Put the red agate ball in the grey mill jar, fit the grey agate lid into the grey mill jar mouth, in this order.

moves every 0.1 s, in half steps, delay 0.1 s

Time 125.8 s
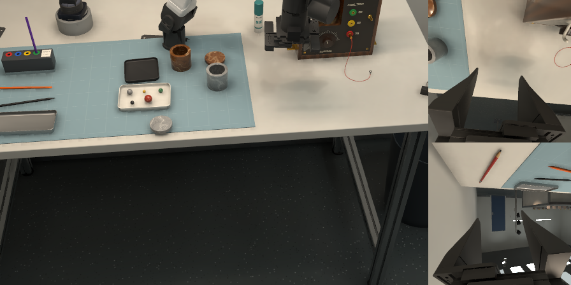C547 R314742561529553420590512541075 L538746560500600500599500488075

hold
L491502500
L475502497496500500493
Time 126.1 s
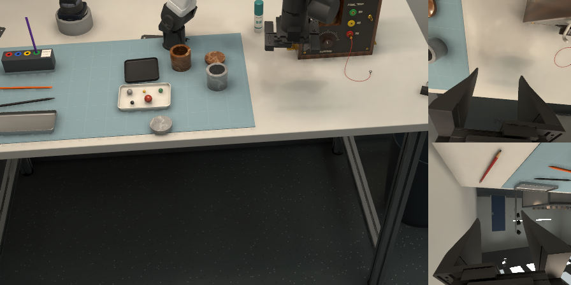C547 R314742561529553420590512541075 L538746560500600500599500488075

L448506493491500500500
L415508488486500502494
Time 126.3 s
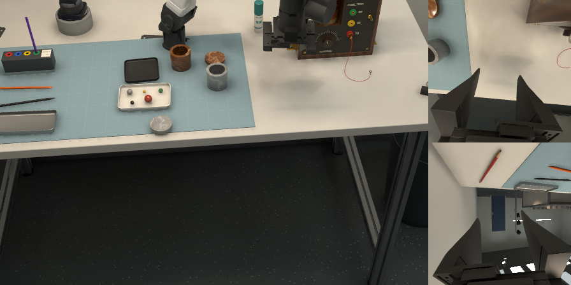C547 R314742561529553420590512541075 L535746560500600498599500488068

L390512484483500503500
L384510483481500502494
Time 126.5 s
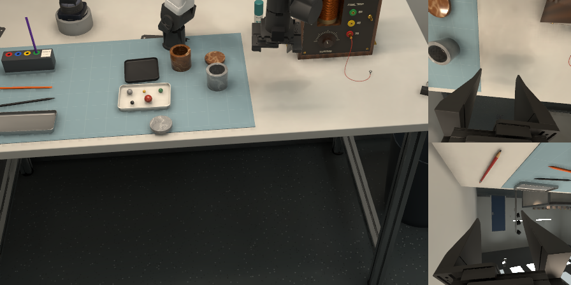C547 R314742561529553420590512541075 L529747559499600495599500487063

L383512480482500500500
L381514479483500503495
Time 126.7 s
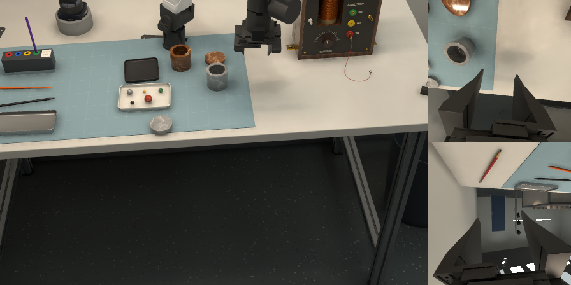C547 R314742561529553420590512541075 L515748558499599488599500487057

L381516479483500503500
L379516480481500502495
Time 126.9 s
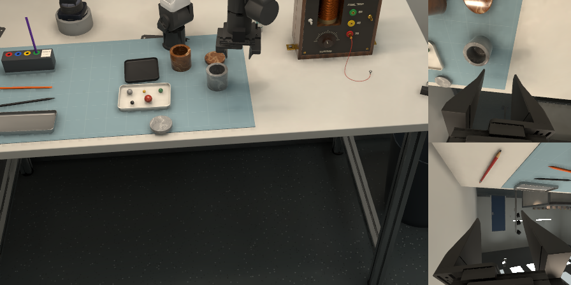C547 R314742561529553420590512541075 L504749556498598483599500487052

L379514480481500502500
L378512482481500502495
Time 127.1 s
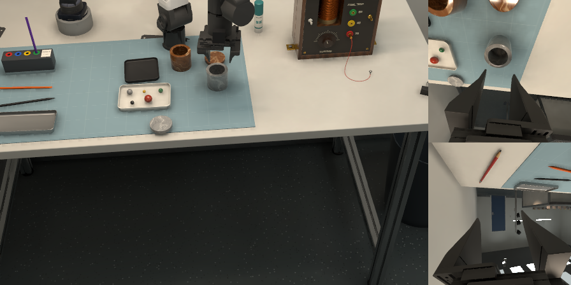C547 R314742561529553420590512541075 L492751554497597477599500487047

L376510481481500502500
L375508483483500503494
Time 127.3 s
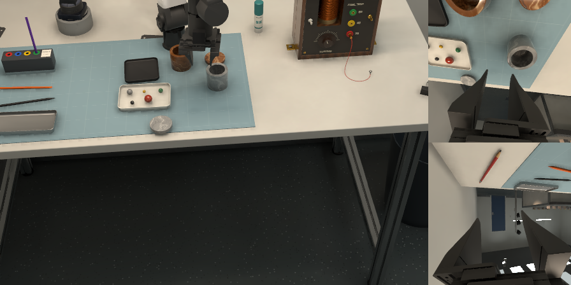C547 R314742561529553420590512541075 L484751552496596472599500487042

L378510482483500503500
L380510483482500500500
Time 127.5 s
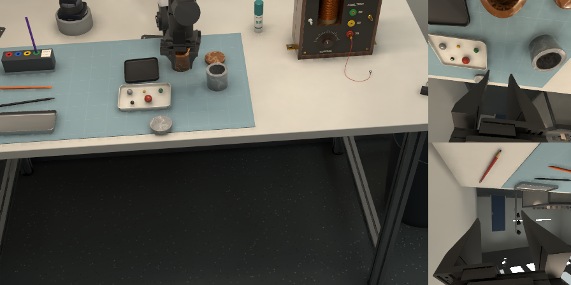C547 R314742561529553420590512541075 L469752550495594466599500486036

L397516484484500501500
L416526485486500502500
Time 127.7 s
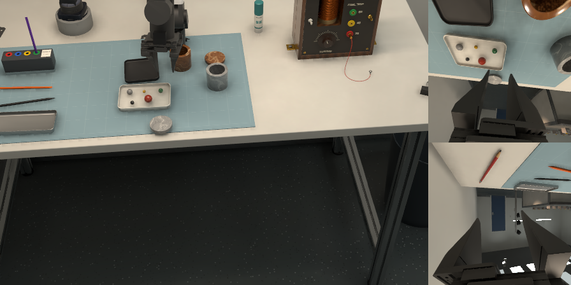C547 R314742561529553420590512541075 L457753549495592460599500486036

L448536484488500501500
L475540484491500500497
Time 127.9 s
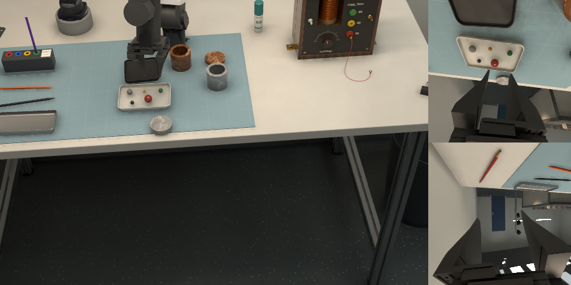C547 R314742561529553420590512541075 L450756547494590457599500486036

L491534487
hold
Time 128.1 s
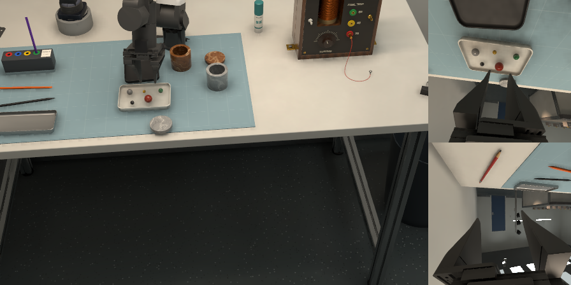C547 R314742561529553420590512541075 L448760546494589454599500486033

L501508498498500499500
hold
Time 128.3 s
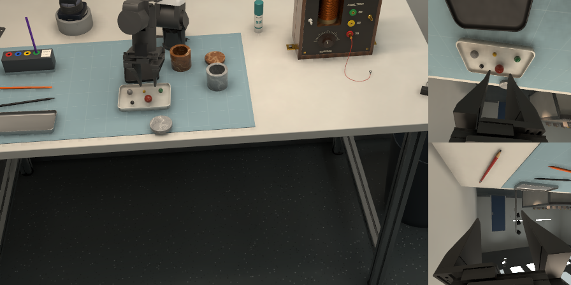C547 R314742561529553420590512541075 L448761546493589454599500486033

hold
hold
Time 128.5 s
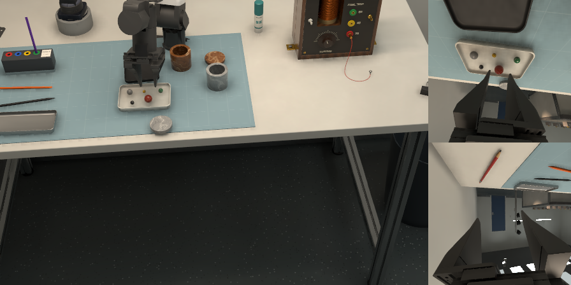C547 R314742561529553420590512541075 L448762546493589454599500486033

L500508487
L500518476
L498526471
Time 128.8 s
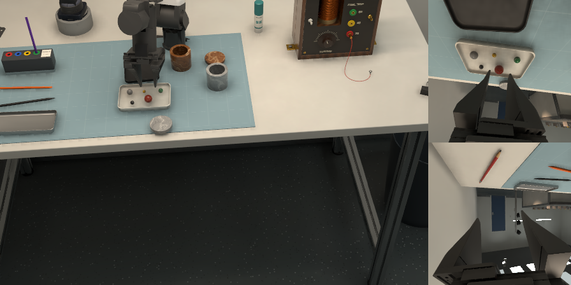C547 R314742561529553420590512541075 L448762546493589454599500486033

L499530475
L498528481
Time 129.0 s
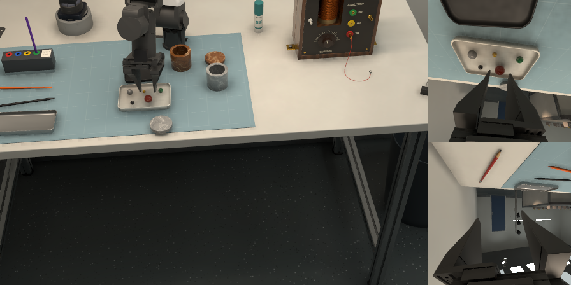C547 R314742561529553420590512541075 L448764542494588454599500486033

L498524486
L500516491
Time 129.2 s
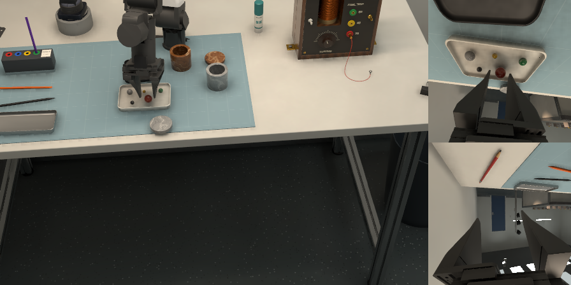C547 R314742561529553420590512541075 L448767541494588454599500486033

hold
hold
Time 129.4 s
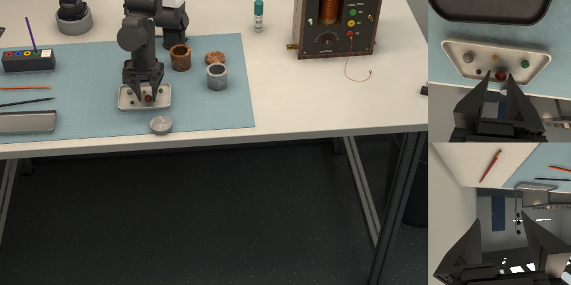C547 R314742561529553420590512541075 L448768540494588454599500486033

hold
L500500500499500502483
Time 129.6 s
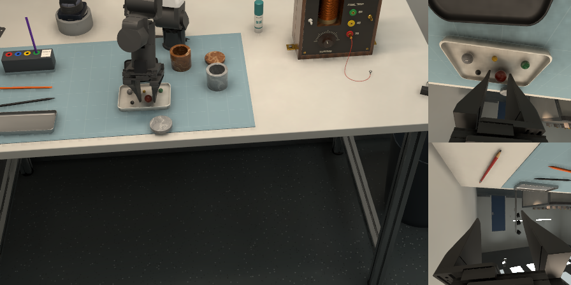C547 R314742561529553420590512541075 L448769540494588454599500486033

hold
hold
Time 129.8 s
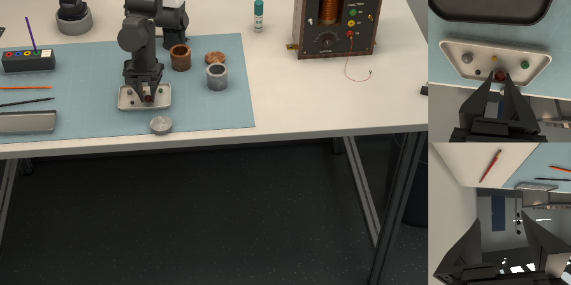C547 R314742561529553420590512541075 L448769540494588454599500487019

L498500499500502500495
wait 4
L501482498
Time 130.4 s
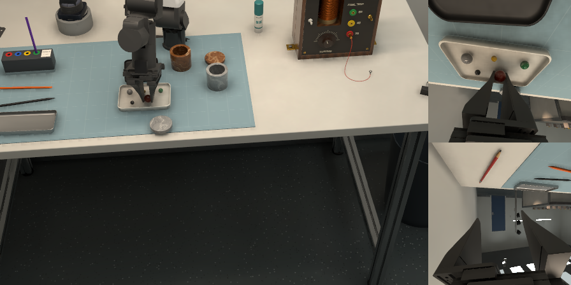C547 R314742561529553420590512541075 L448769540494588454599500486018

L505462498500500500500
L514432502500492500500
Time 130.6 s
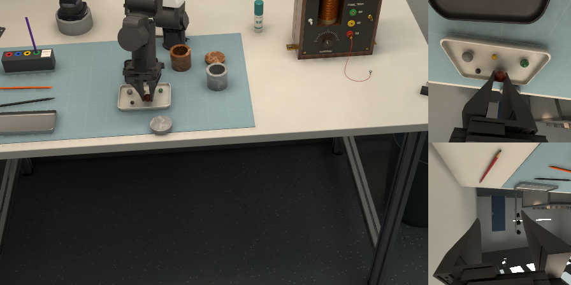C547 R314742561529553420590512541075 L448767539494588454599500486018

L527416508500484500500
L546424520502472501500
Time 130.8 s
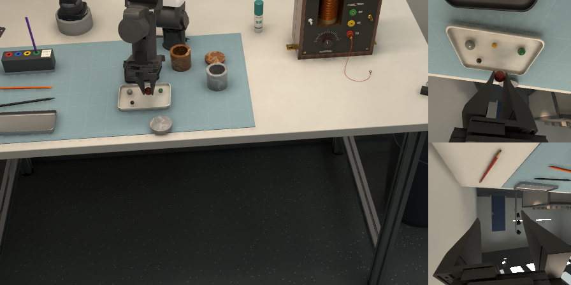C547 R314742561529553420590512541075 L449760539495588453599500489018

L562448527504464502500
L570472531504458502500
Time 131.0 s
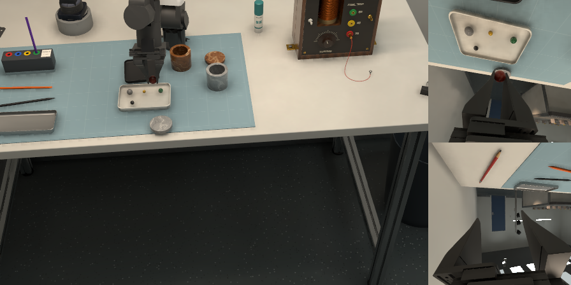C547 R314742561529553420590512541075 L454754541499588453600500499018

L571486532504456502500
L573494532504454500500
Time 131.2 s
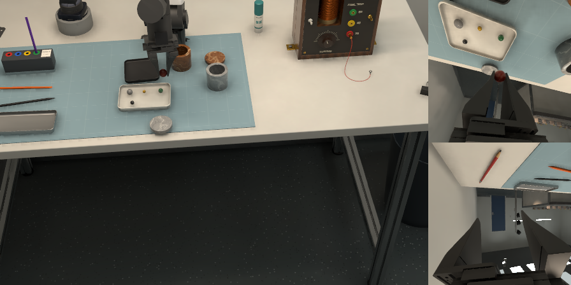C547 R314742561529553420590512541075 L459752543503589454600501508018

L571498532504456500500
L571498533504456502500
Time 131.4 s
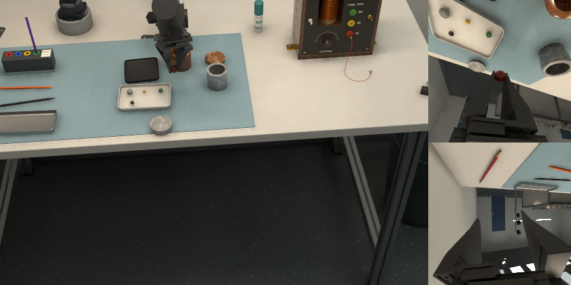C547 R314742561529553420590512541075 L468751547511590457596501526018

L569496533504456502500
L568498534504454502500
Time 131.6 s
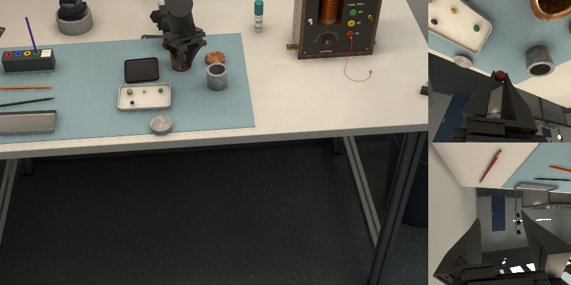C547 R314742561529553420590512541075 L474750550516590459592501540018

L566498533504454502500
L564500533504456502500
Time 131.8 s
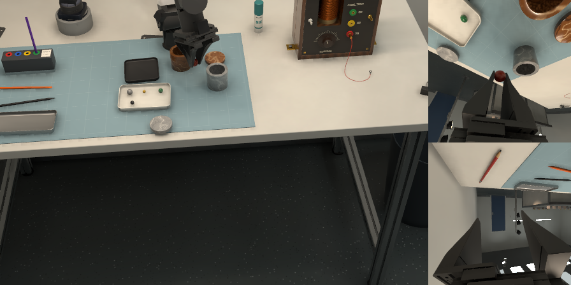C547 R314742561529553420590512541075 L481750553522590463585501552018

L560504528504458500500
L543514521503466499500
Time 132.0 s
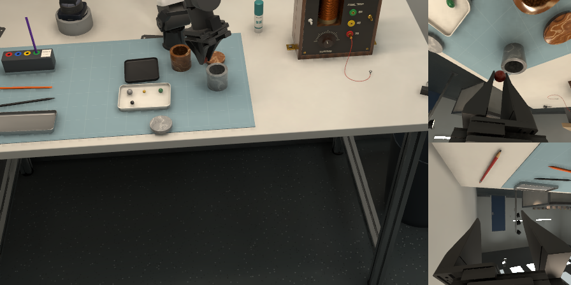C547 R314742561529553420590512541075 L485750555525591466579501561018

L524522514502474501500
L510518507
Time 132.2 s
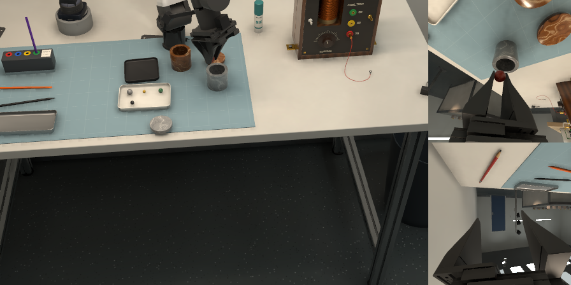C547 R314742561529553420590512541075 L490752557529591471570500571018

L504510502500492500500
hold
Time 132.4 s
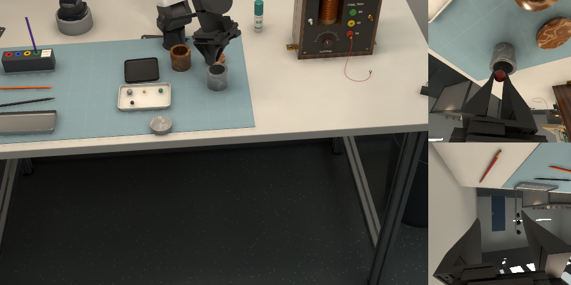C547 R314742561529553420590512541075 L491753558530591472568500574018

hold
L510508498
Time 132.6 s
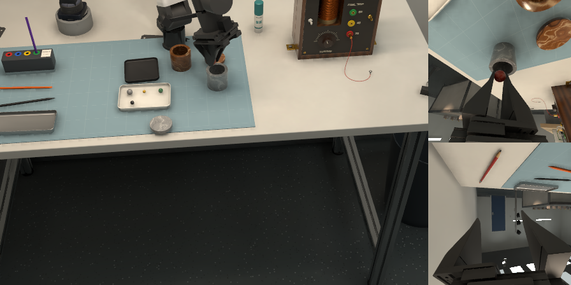C547 R314742561529553420590512541075 L491754558530591473567500574018

L517516497
L515524496
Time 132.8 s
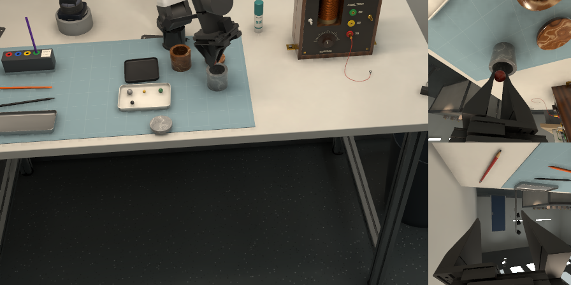C547 R314742561529553420590512541075 L492755558530591473567500575018

L510530498
L504530497
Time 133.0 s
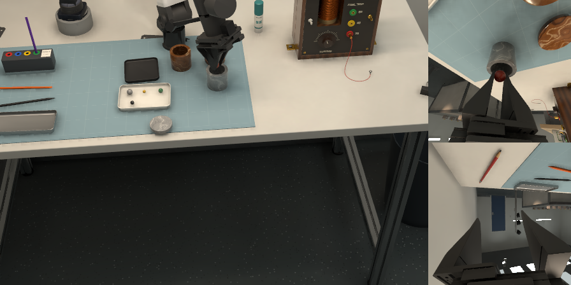C547 R314742561529553420590512541075 L493756558530591473566500575018

L502528496
L502518496
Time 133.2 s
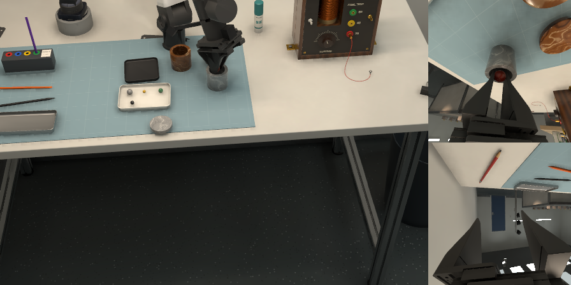C547 R314742561529553420590512541075 L493760557531591473566500575018

L501508498500502500510
L501502498500502500505
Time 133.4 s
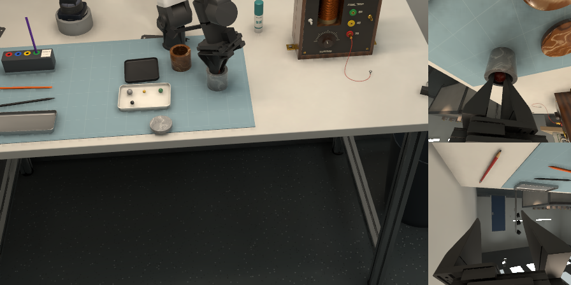C547 R314742561529553420590512541075 L493761557531591473566500575018

hold
L499502497498500499497
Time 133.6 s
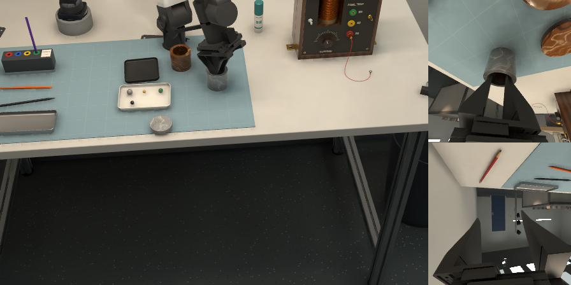C547 R314742561529553420590512541075 L493761557531591473567500575024

hold
hold
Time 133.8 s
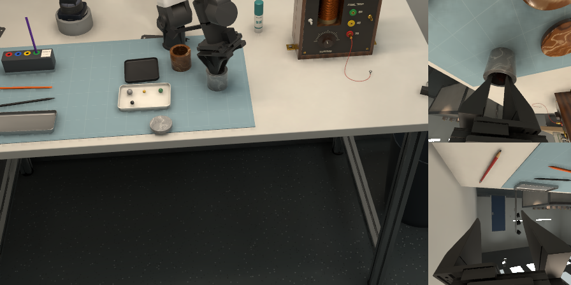C547 R314742561529553420590512541075 L493761557531591473567500575024

L501500498
hold
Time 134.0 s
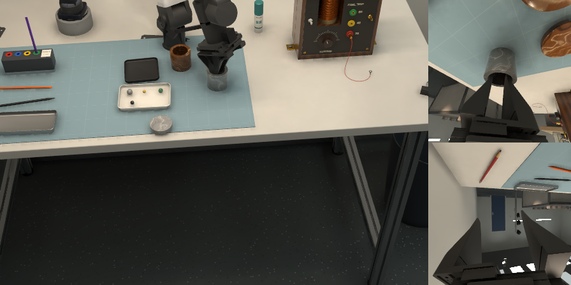C547 R314742561529553420590512541075 L493761557531591473567500575021

hold
hold
L502482496500500500503
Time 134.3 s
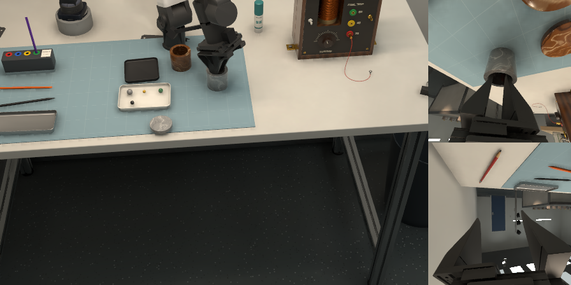C547 R314742561529553420590512541075 L493761557531591473567500575021

L496466494500502500500
L473454474498512499500
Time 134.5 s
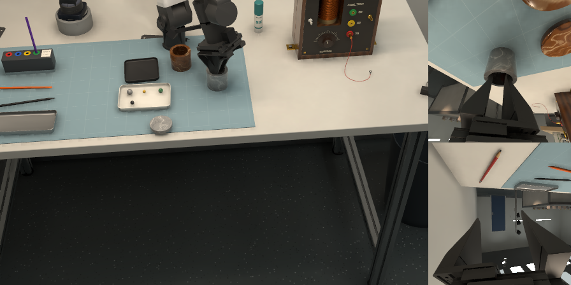C547 R314742561529553420590512541075 L493761557531591473567500575024

L444456454498524499500
L426470432496534498500
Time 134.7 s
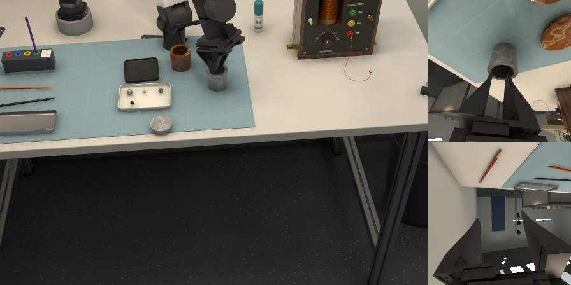C547 R314742561529553420590512541075 L492756555530591472569500573024

L417488419496540498540
L410500413496542498540
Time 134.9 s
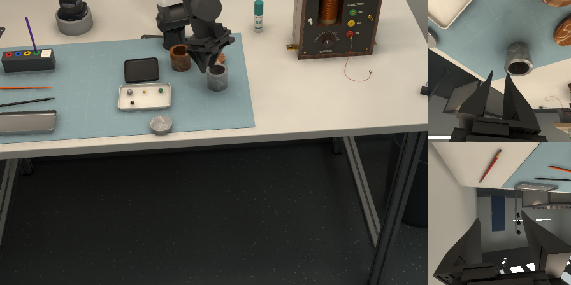C547 R314742561529553420590512541075 L487753551528591469574500567024

L408504410497542496528
L407508412497542496500
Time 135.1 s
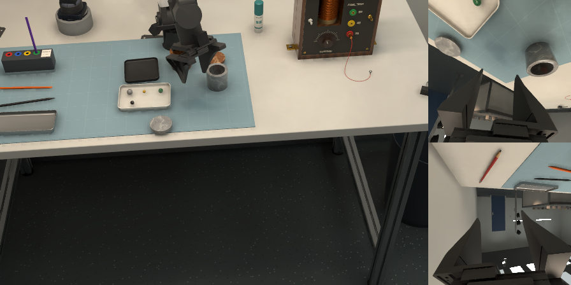C547 R314742561529553420590512541075 L477753541523590463584501554064

L414512420496540498500
L431518432498536499500
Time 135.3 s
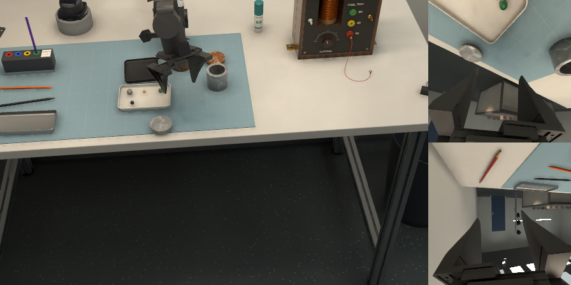C547 R314742561529553420590512541075 L468754533518590459591500542075

L452522446498528499500
L474528461498520499500
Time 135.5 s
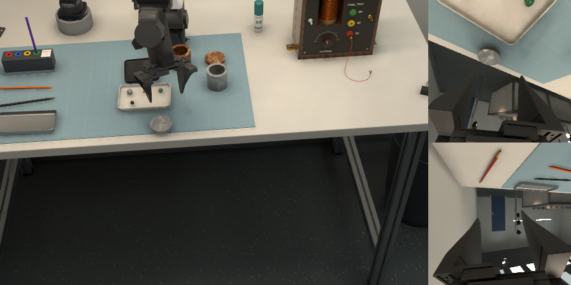C547 R314742561529553420590512541075 L462755527514589457594500533075

L490532475498512499500
L498522486
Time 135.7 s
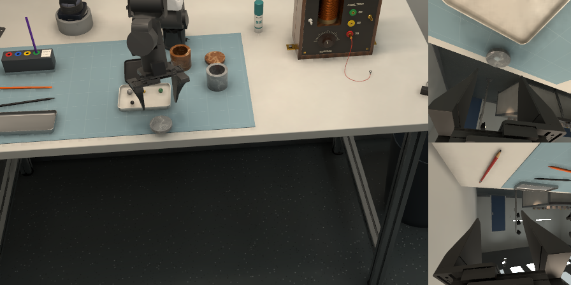C547 R314742561529553420590512541075 L458758522511589456597500524075

hold
L499504497500502500500
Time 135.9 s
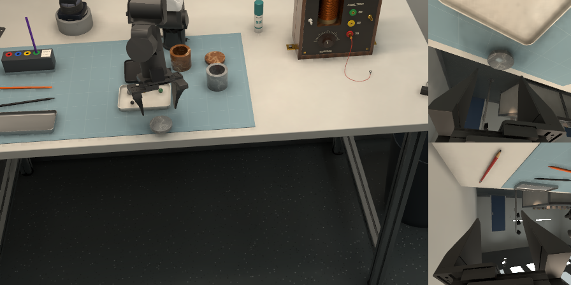C547 R314742561529553420590512541075 L458760521510589455598500522075

hold
L500504500
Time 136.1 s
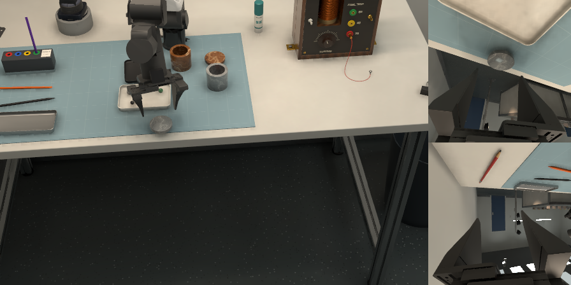C547 R314742561529553420590512541075 L458761520510589455598500522075

L499514497
L500526496500502500495
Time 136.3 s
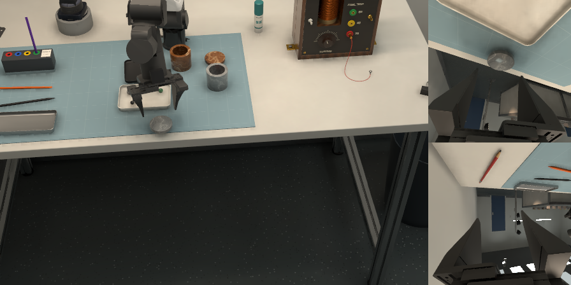C547 R314742561529553420590512541075 L458761520510589455598500522075

L501532494
L502532492
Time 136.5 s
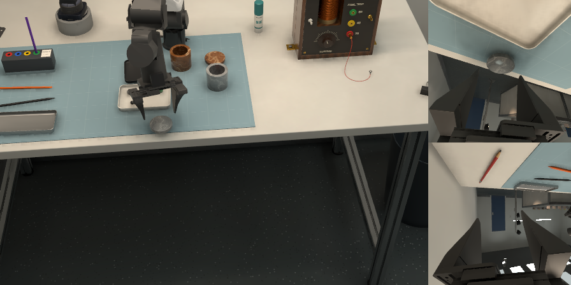C547 R314742561529553420590512541075 L458764520510589455598500521070

L502528492
L503522495
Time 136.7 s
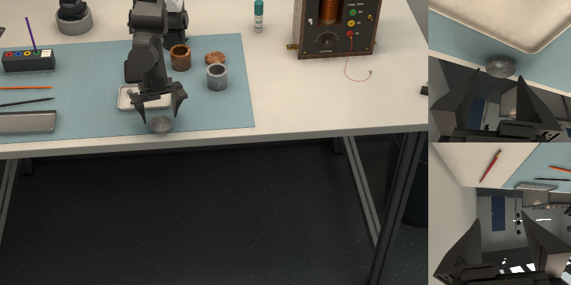C547 R314742561529553420590512541075 L458766520510589455598500521070

L502514496
hold
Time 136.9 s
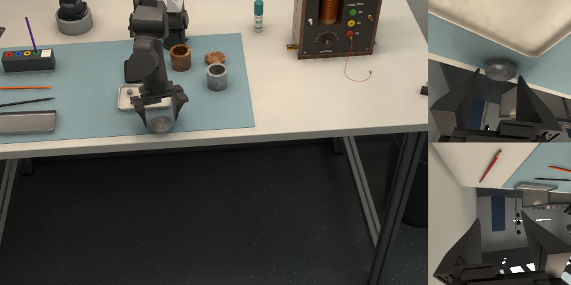C547 R314742561529553420590512541075 L458768519510589455598500521070

hold
L498502499
L498502499500500500480
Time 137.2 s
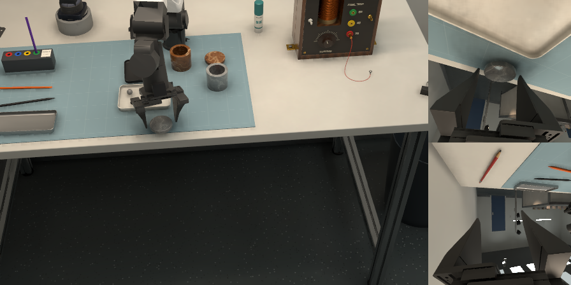C547 R314742561529553420590512541075 L458769519510589455598500521070

hold
hold
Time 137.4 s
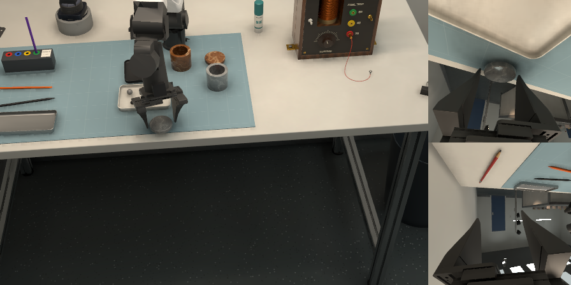C547 R314742561529553420590512541075 L458769519510589455598499521055

L500500500499500502493
hold
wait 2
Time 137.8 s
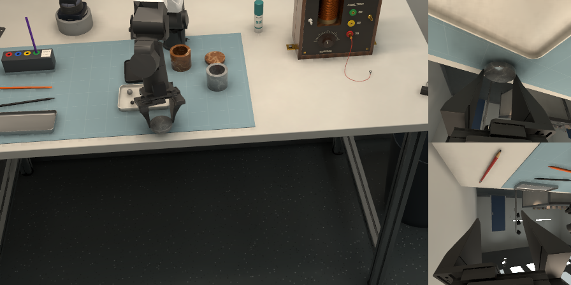C547 R314742561529553420590512541075 L458769519510589455598500521053

hold
L498484499
L500464500
L505432504500498500500
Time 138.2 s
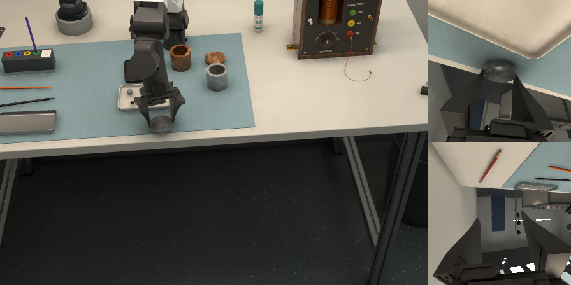C547 R314742561529553420590512541075 L458768519510589455598500521053

L513412515500494500500
L535422539500482500500
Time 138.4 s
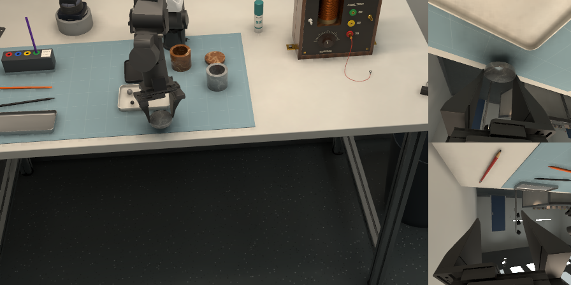C547 R314742561529553420590512541075 L458765519510589455598500521053

L560446564500472500500
L574468582500464500500
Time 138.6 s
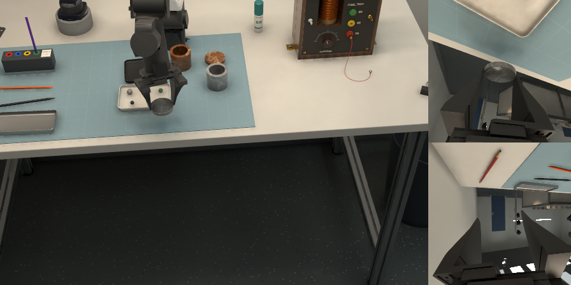C547 R314742561529553420590512541075 L461755522512589456597500526053

L580482589500462500500
L579488590500460500500
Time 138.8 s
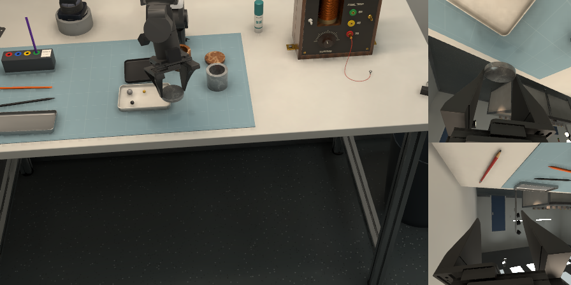C547 R314742561529553420591512541075 L468751529517589457593500536053

L580490589498458499500
L577492585498460499500
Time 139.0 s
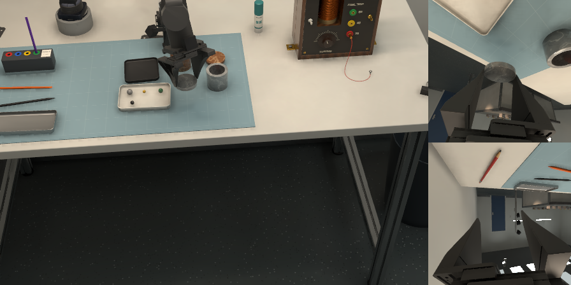C547 R314742561529553420590512541075 L476750538522589460588500548053

L576494582500462500500
L563500572500466500500
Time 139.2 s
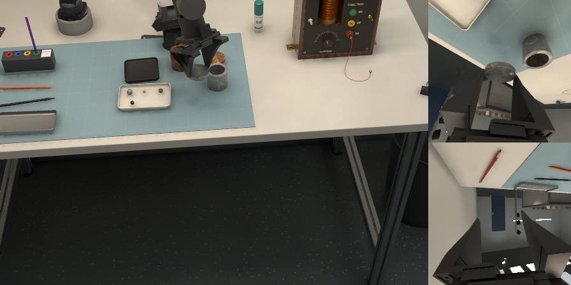C547 R314742561529553420590512541075 L483749546527589462581500559053

L546510557500474500500
L526522534500482500500
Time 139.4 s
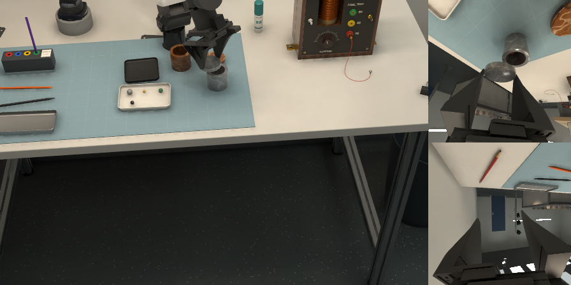C547 R314742561529553420590512541075 L489749552531589465575500566053

L512528512500488500500
L504520500
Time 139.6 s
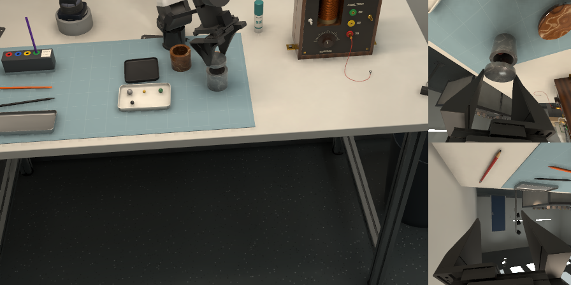C547 R314742561529553420590512541075 L493751557534589469569499573053

hold
hold
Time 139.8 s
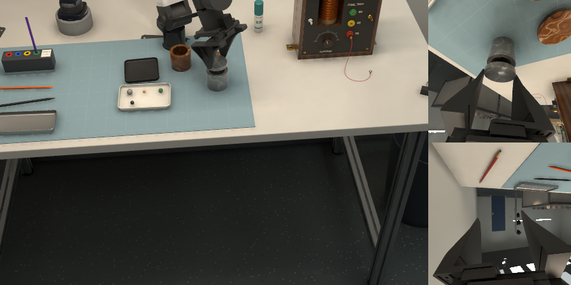C547 R314742561529553420590512541075 L493753558534589470567500574053

hold
L500504500505498504500
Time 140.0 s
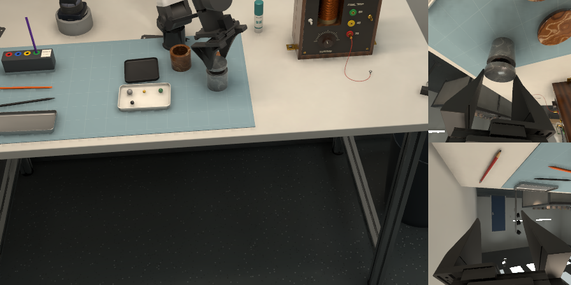C547 R314742561529553420590512541075 L493753558534589470567500574053

L499506502510498507500
L496506503512500508500
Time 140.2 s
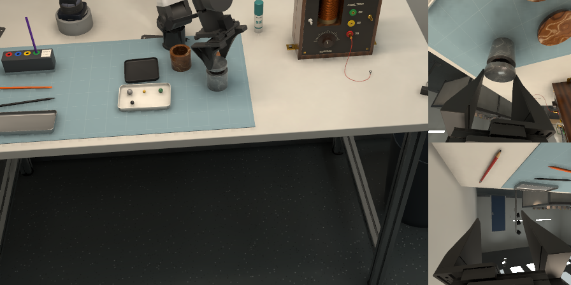C547 R314742561529553420590512541075 L493754558534590471567499574053

L497506505512500508500
L498508504508500506500
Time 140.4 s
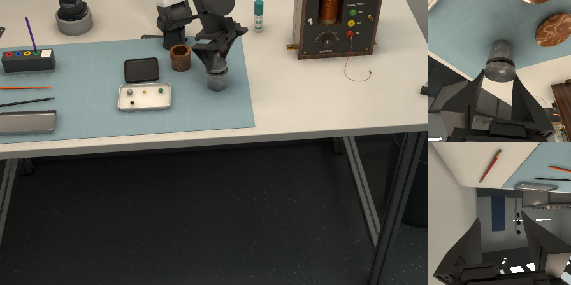C547 R314742561529553420590512541075 L493754558531591474567498574053

L501510498
L503508493500500500500
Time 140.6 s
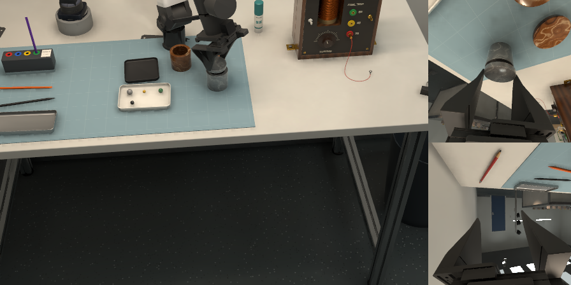C547 R314742561529553420590512541075 L493755558530593477567497574053

L505508489495500497500
L503508493488500492500
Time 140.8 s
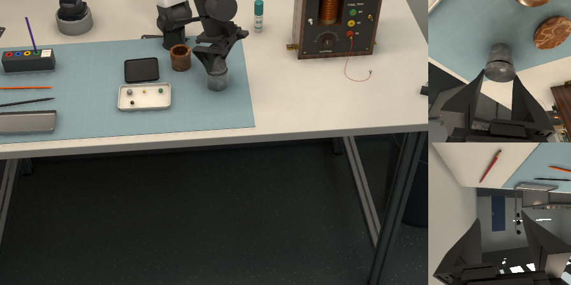C547 R314742561529553420590512541075 L493756558529593478567497574053

L500510496483500490500
L498508499486500491500
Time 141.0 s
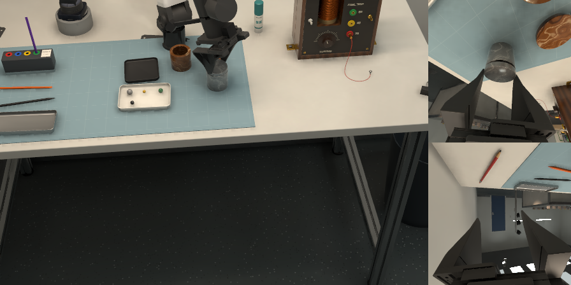C547 R314742561529553420590512541075 L493757558530592476567497574053

L497506501493500497500
hold
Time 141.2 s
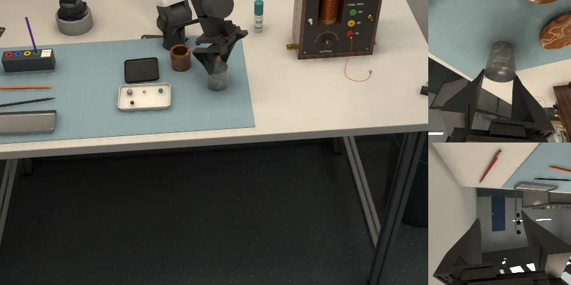C547 R314742561529553420590512541075 L493757557534589470567499574053

hold
hold
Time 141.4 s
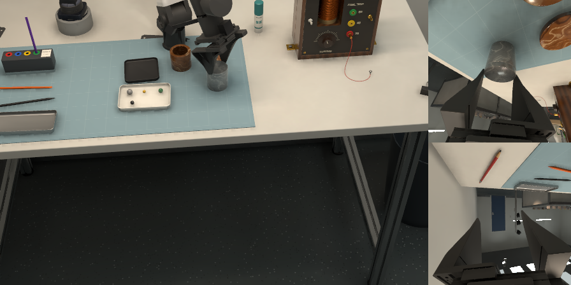C547 R314742561529553420590512541075 L493757557535589469567499574053

hold
hold
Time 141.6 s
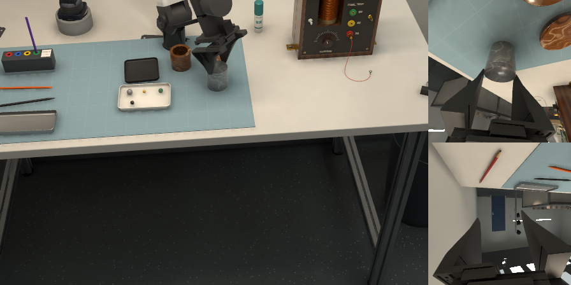C547 R314742561529553420590512541075 L493757557535589469567499574053

hold
L498504499499500502514
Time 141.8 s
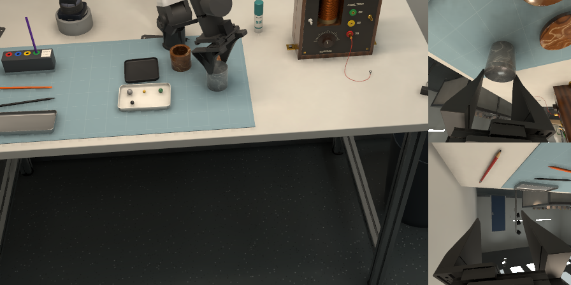C547 R314742561529553420590512541075 L493757557535589469567499574053

L498502499
L499500497
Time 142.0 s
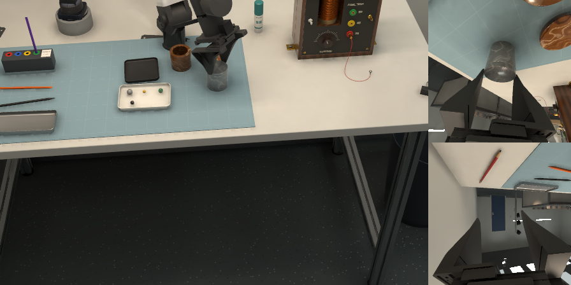C547 R314742561529553420590512541075 L493757558535589469567499574065

L501496498500500500503
L503486499
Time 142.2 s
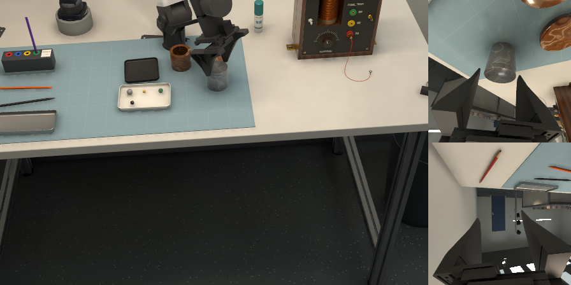C547 R314742561529553420590512541075 L493757558534589469567500574067

L502472501500500500504
L496456505
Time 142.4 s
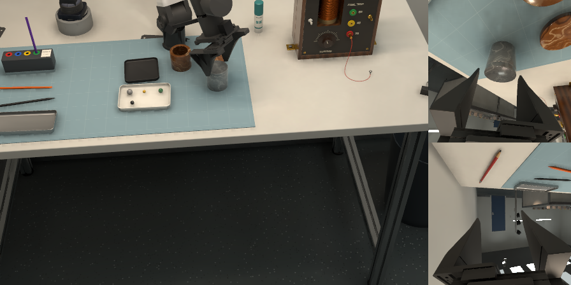C547 R314742561529553420590512541075 L493756557535589469567500574070

L490442511
L482430520
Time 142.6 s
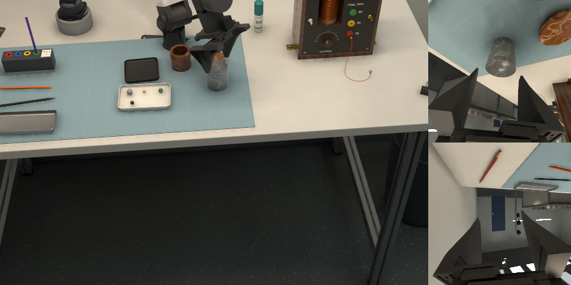C547 R314742561529553420590512541075 L493753557535589469567500574074

L474428527
L473442525
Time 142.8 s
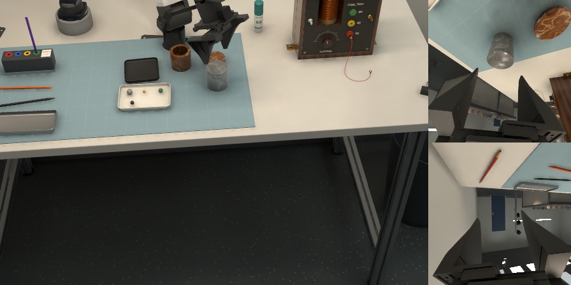C547 R314742561529553420590512541075 L492746559535589469567500574074

L477460520
L488478512
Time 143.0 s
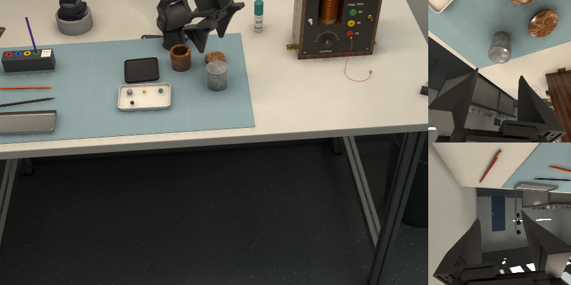C547 R314742561529553420590512541075 L489740561534589469567500574074

hold
hold
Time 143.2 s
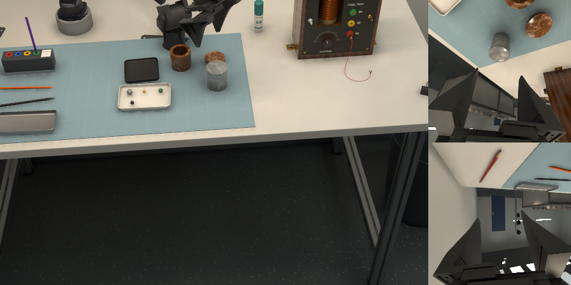C547 R314742561529553420590512541075 L488738562534589469567500574074

hold
hold
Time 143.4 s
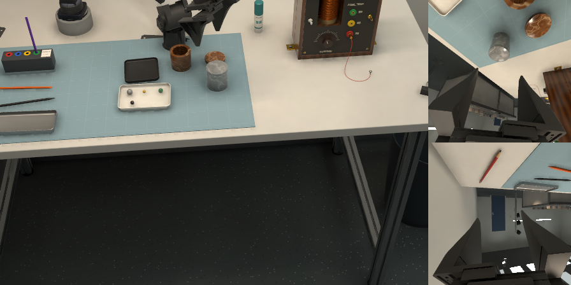C547 R314742561529553420590512541075 L488738562534589469567500574074

hold
hold
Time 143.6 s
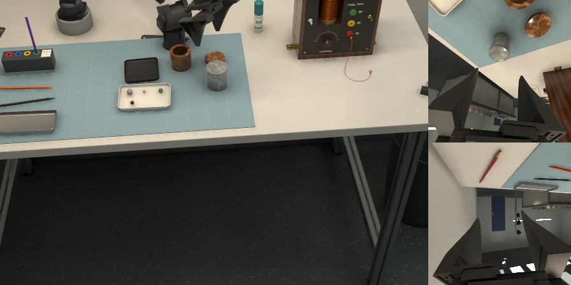C547 R314742561529553420590512541075 L488738562534589469567500574074

hold
hold
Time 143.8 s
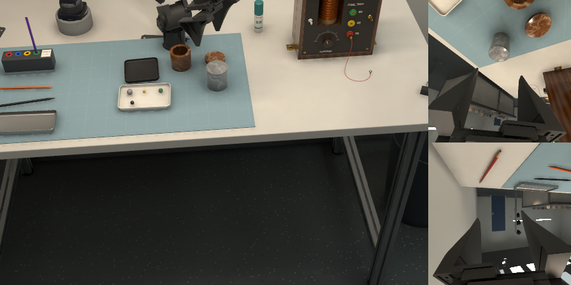C547 R314742561529553420590512541075 L488738562534589469567500574074

hold
hold
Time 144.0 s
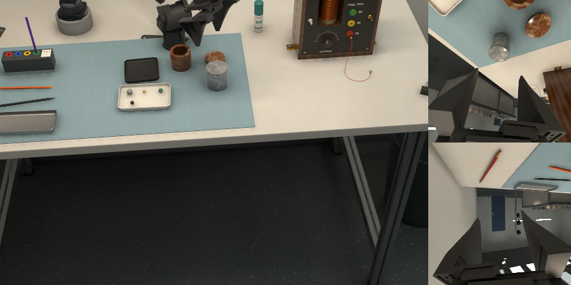C547 R314742561529553420590512541075 L488738562534589469567500574074

hold
hold
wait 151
done
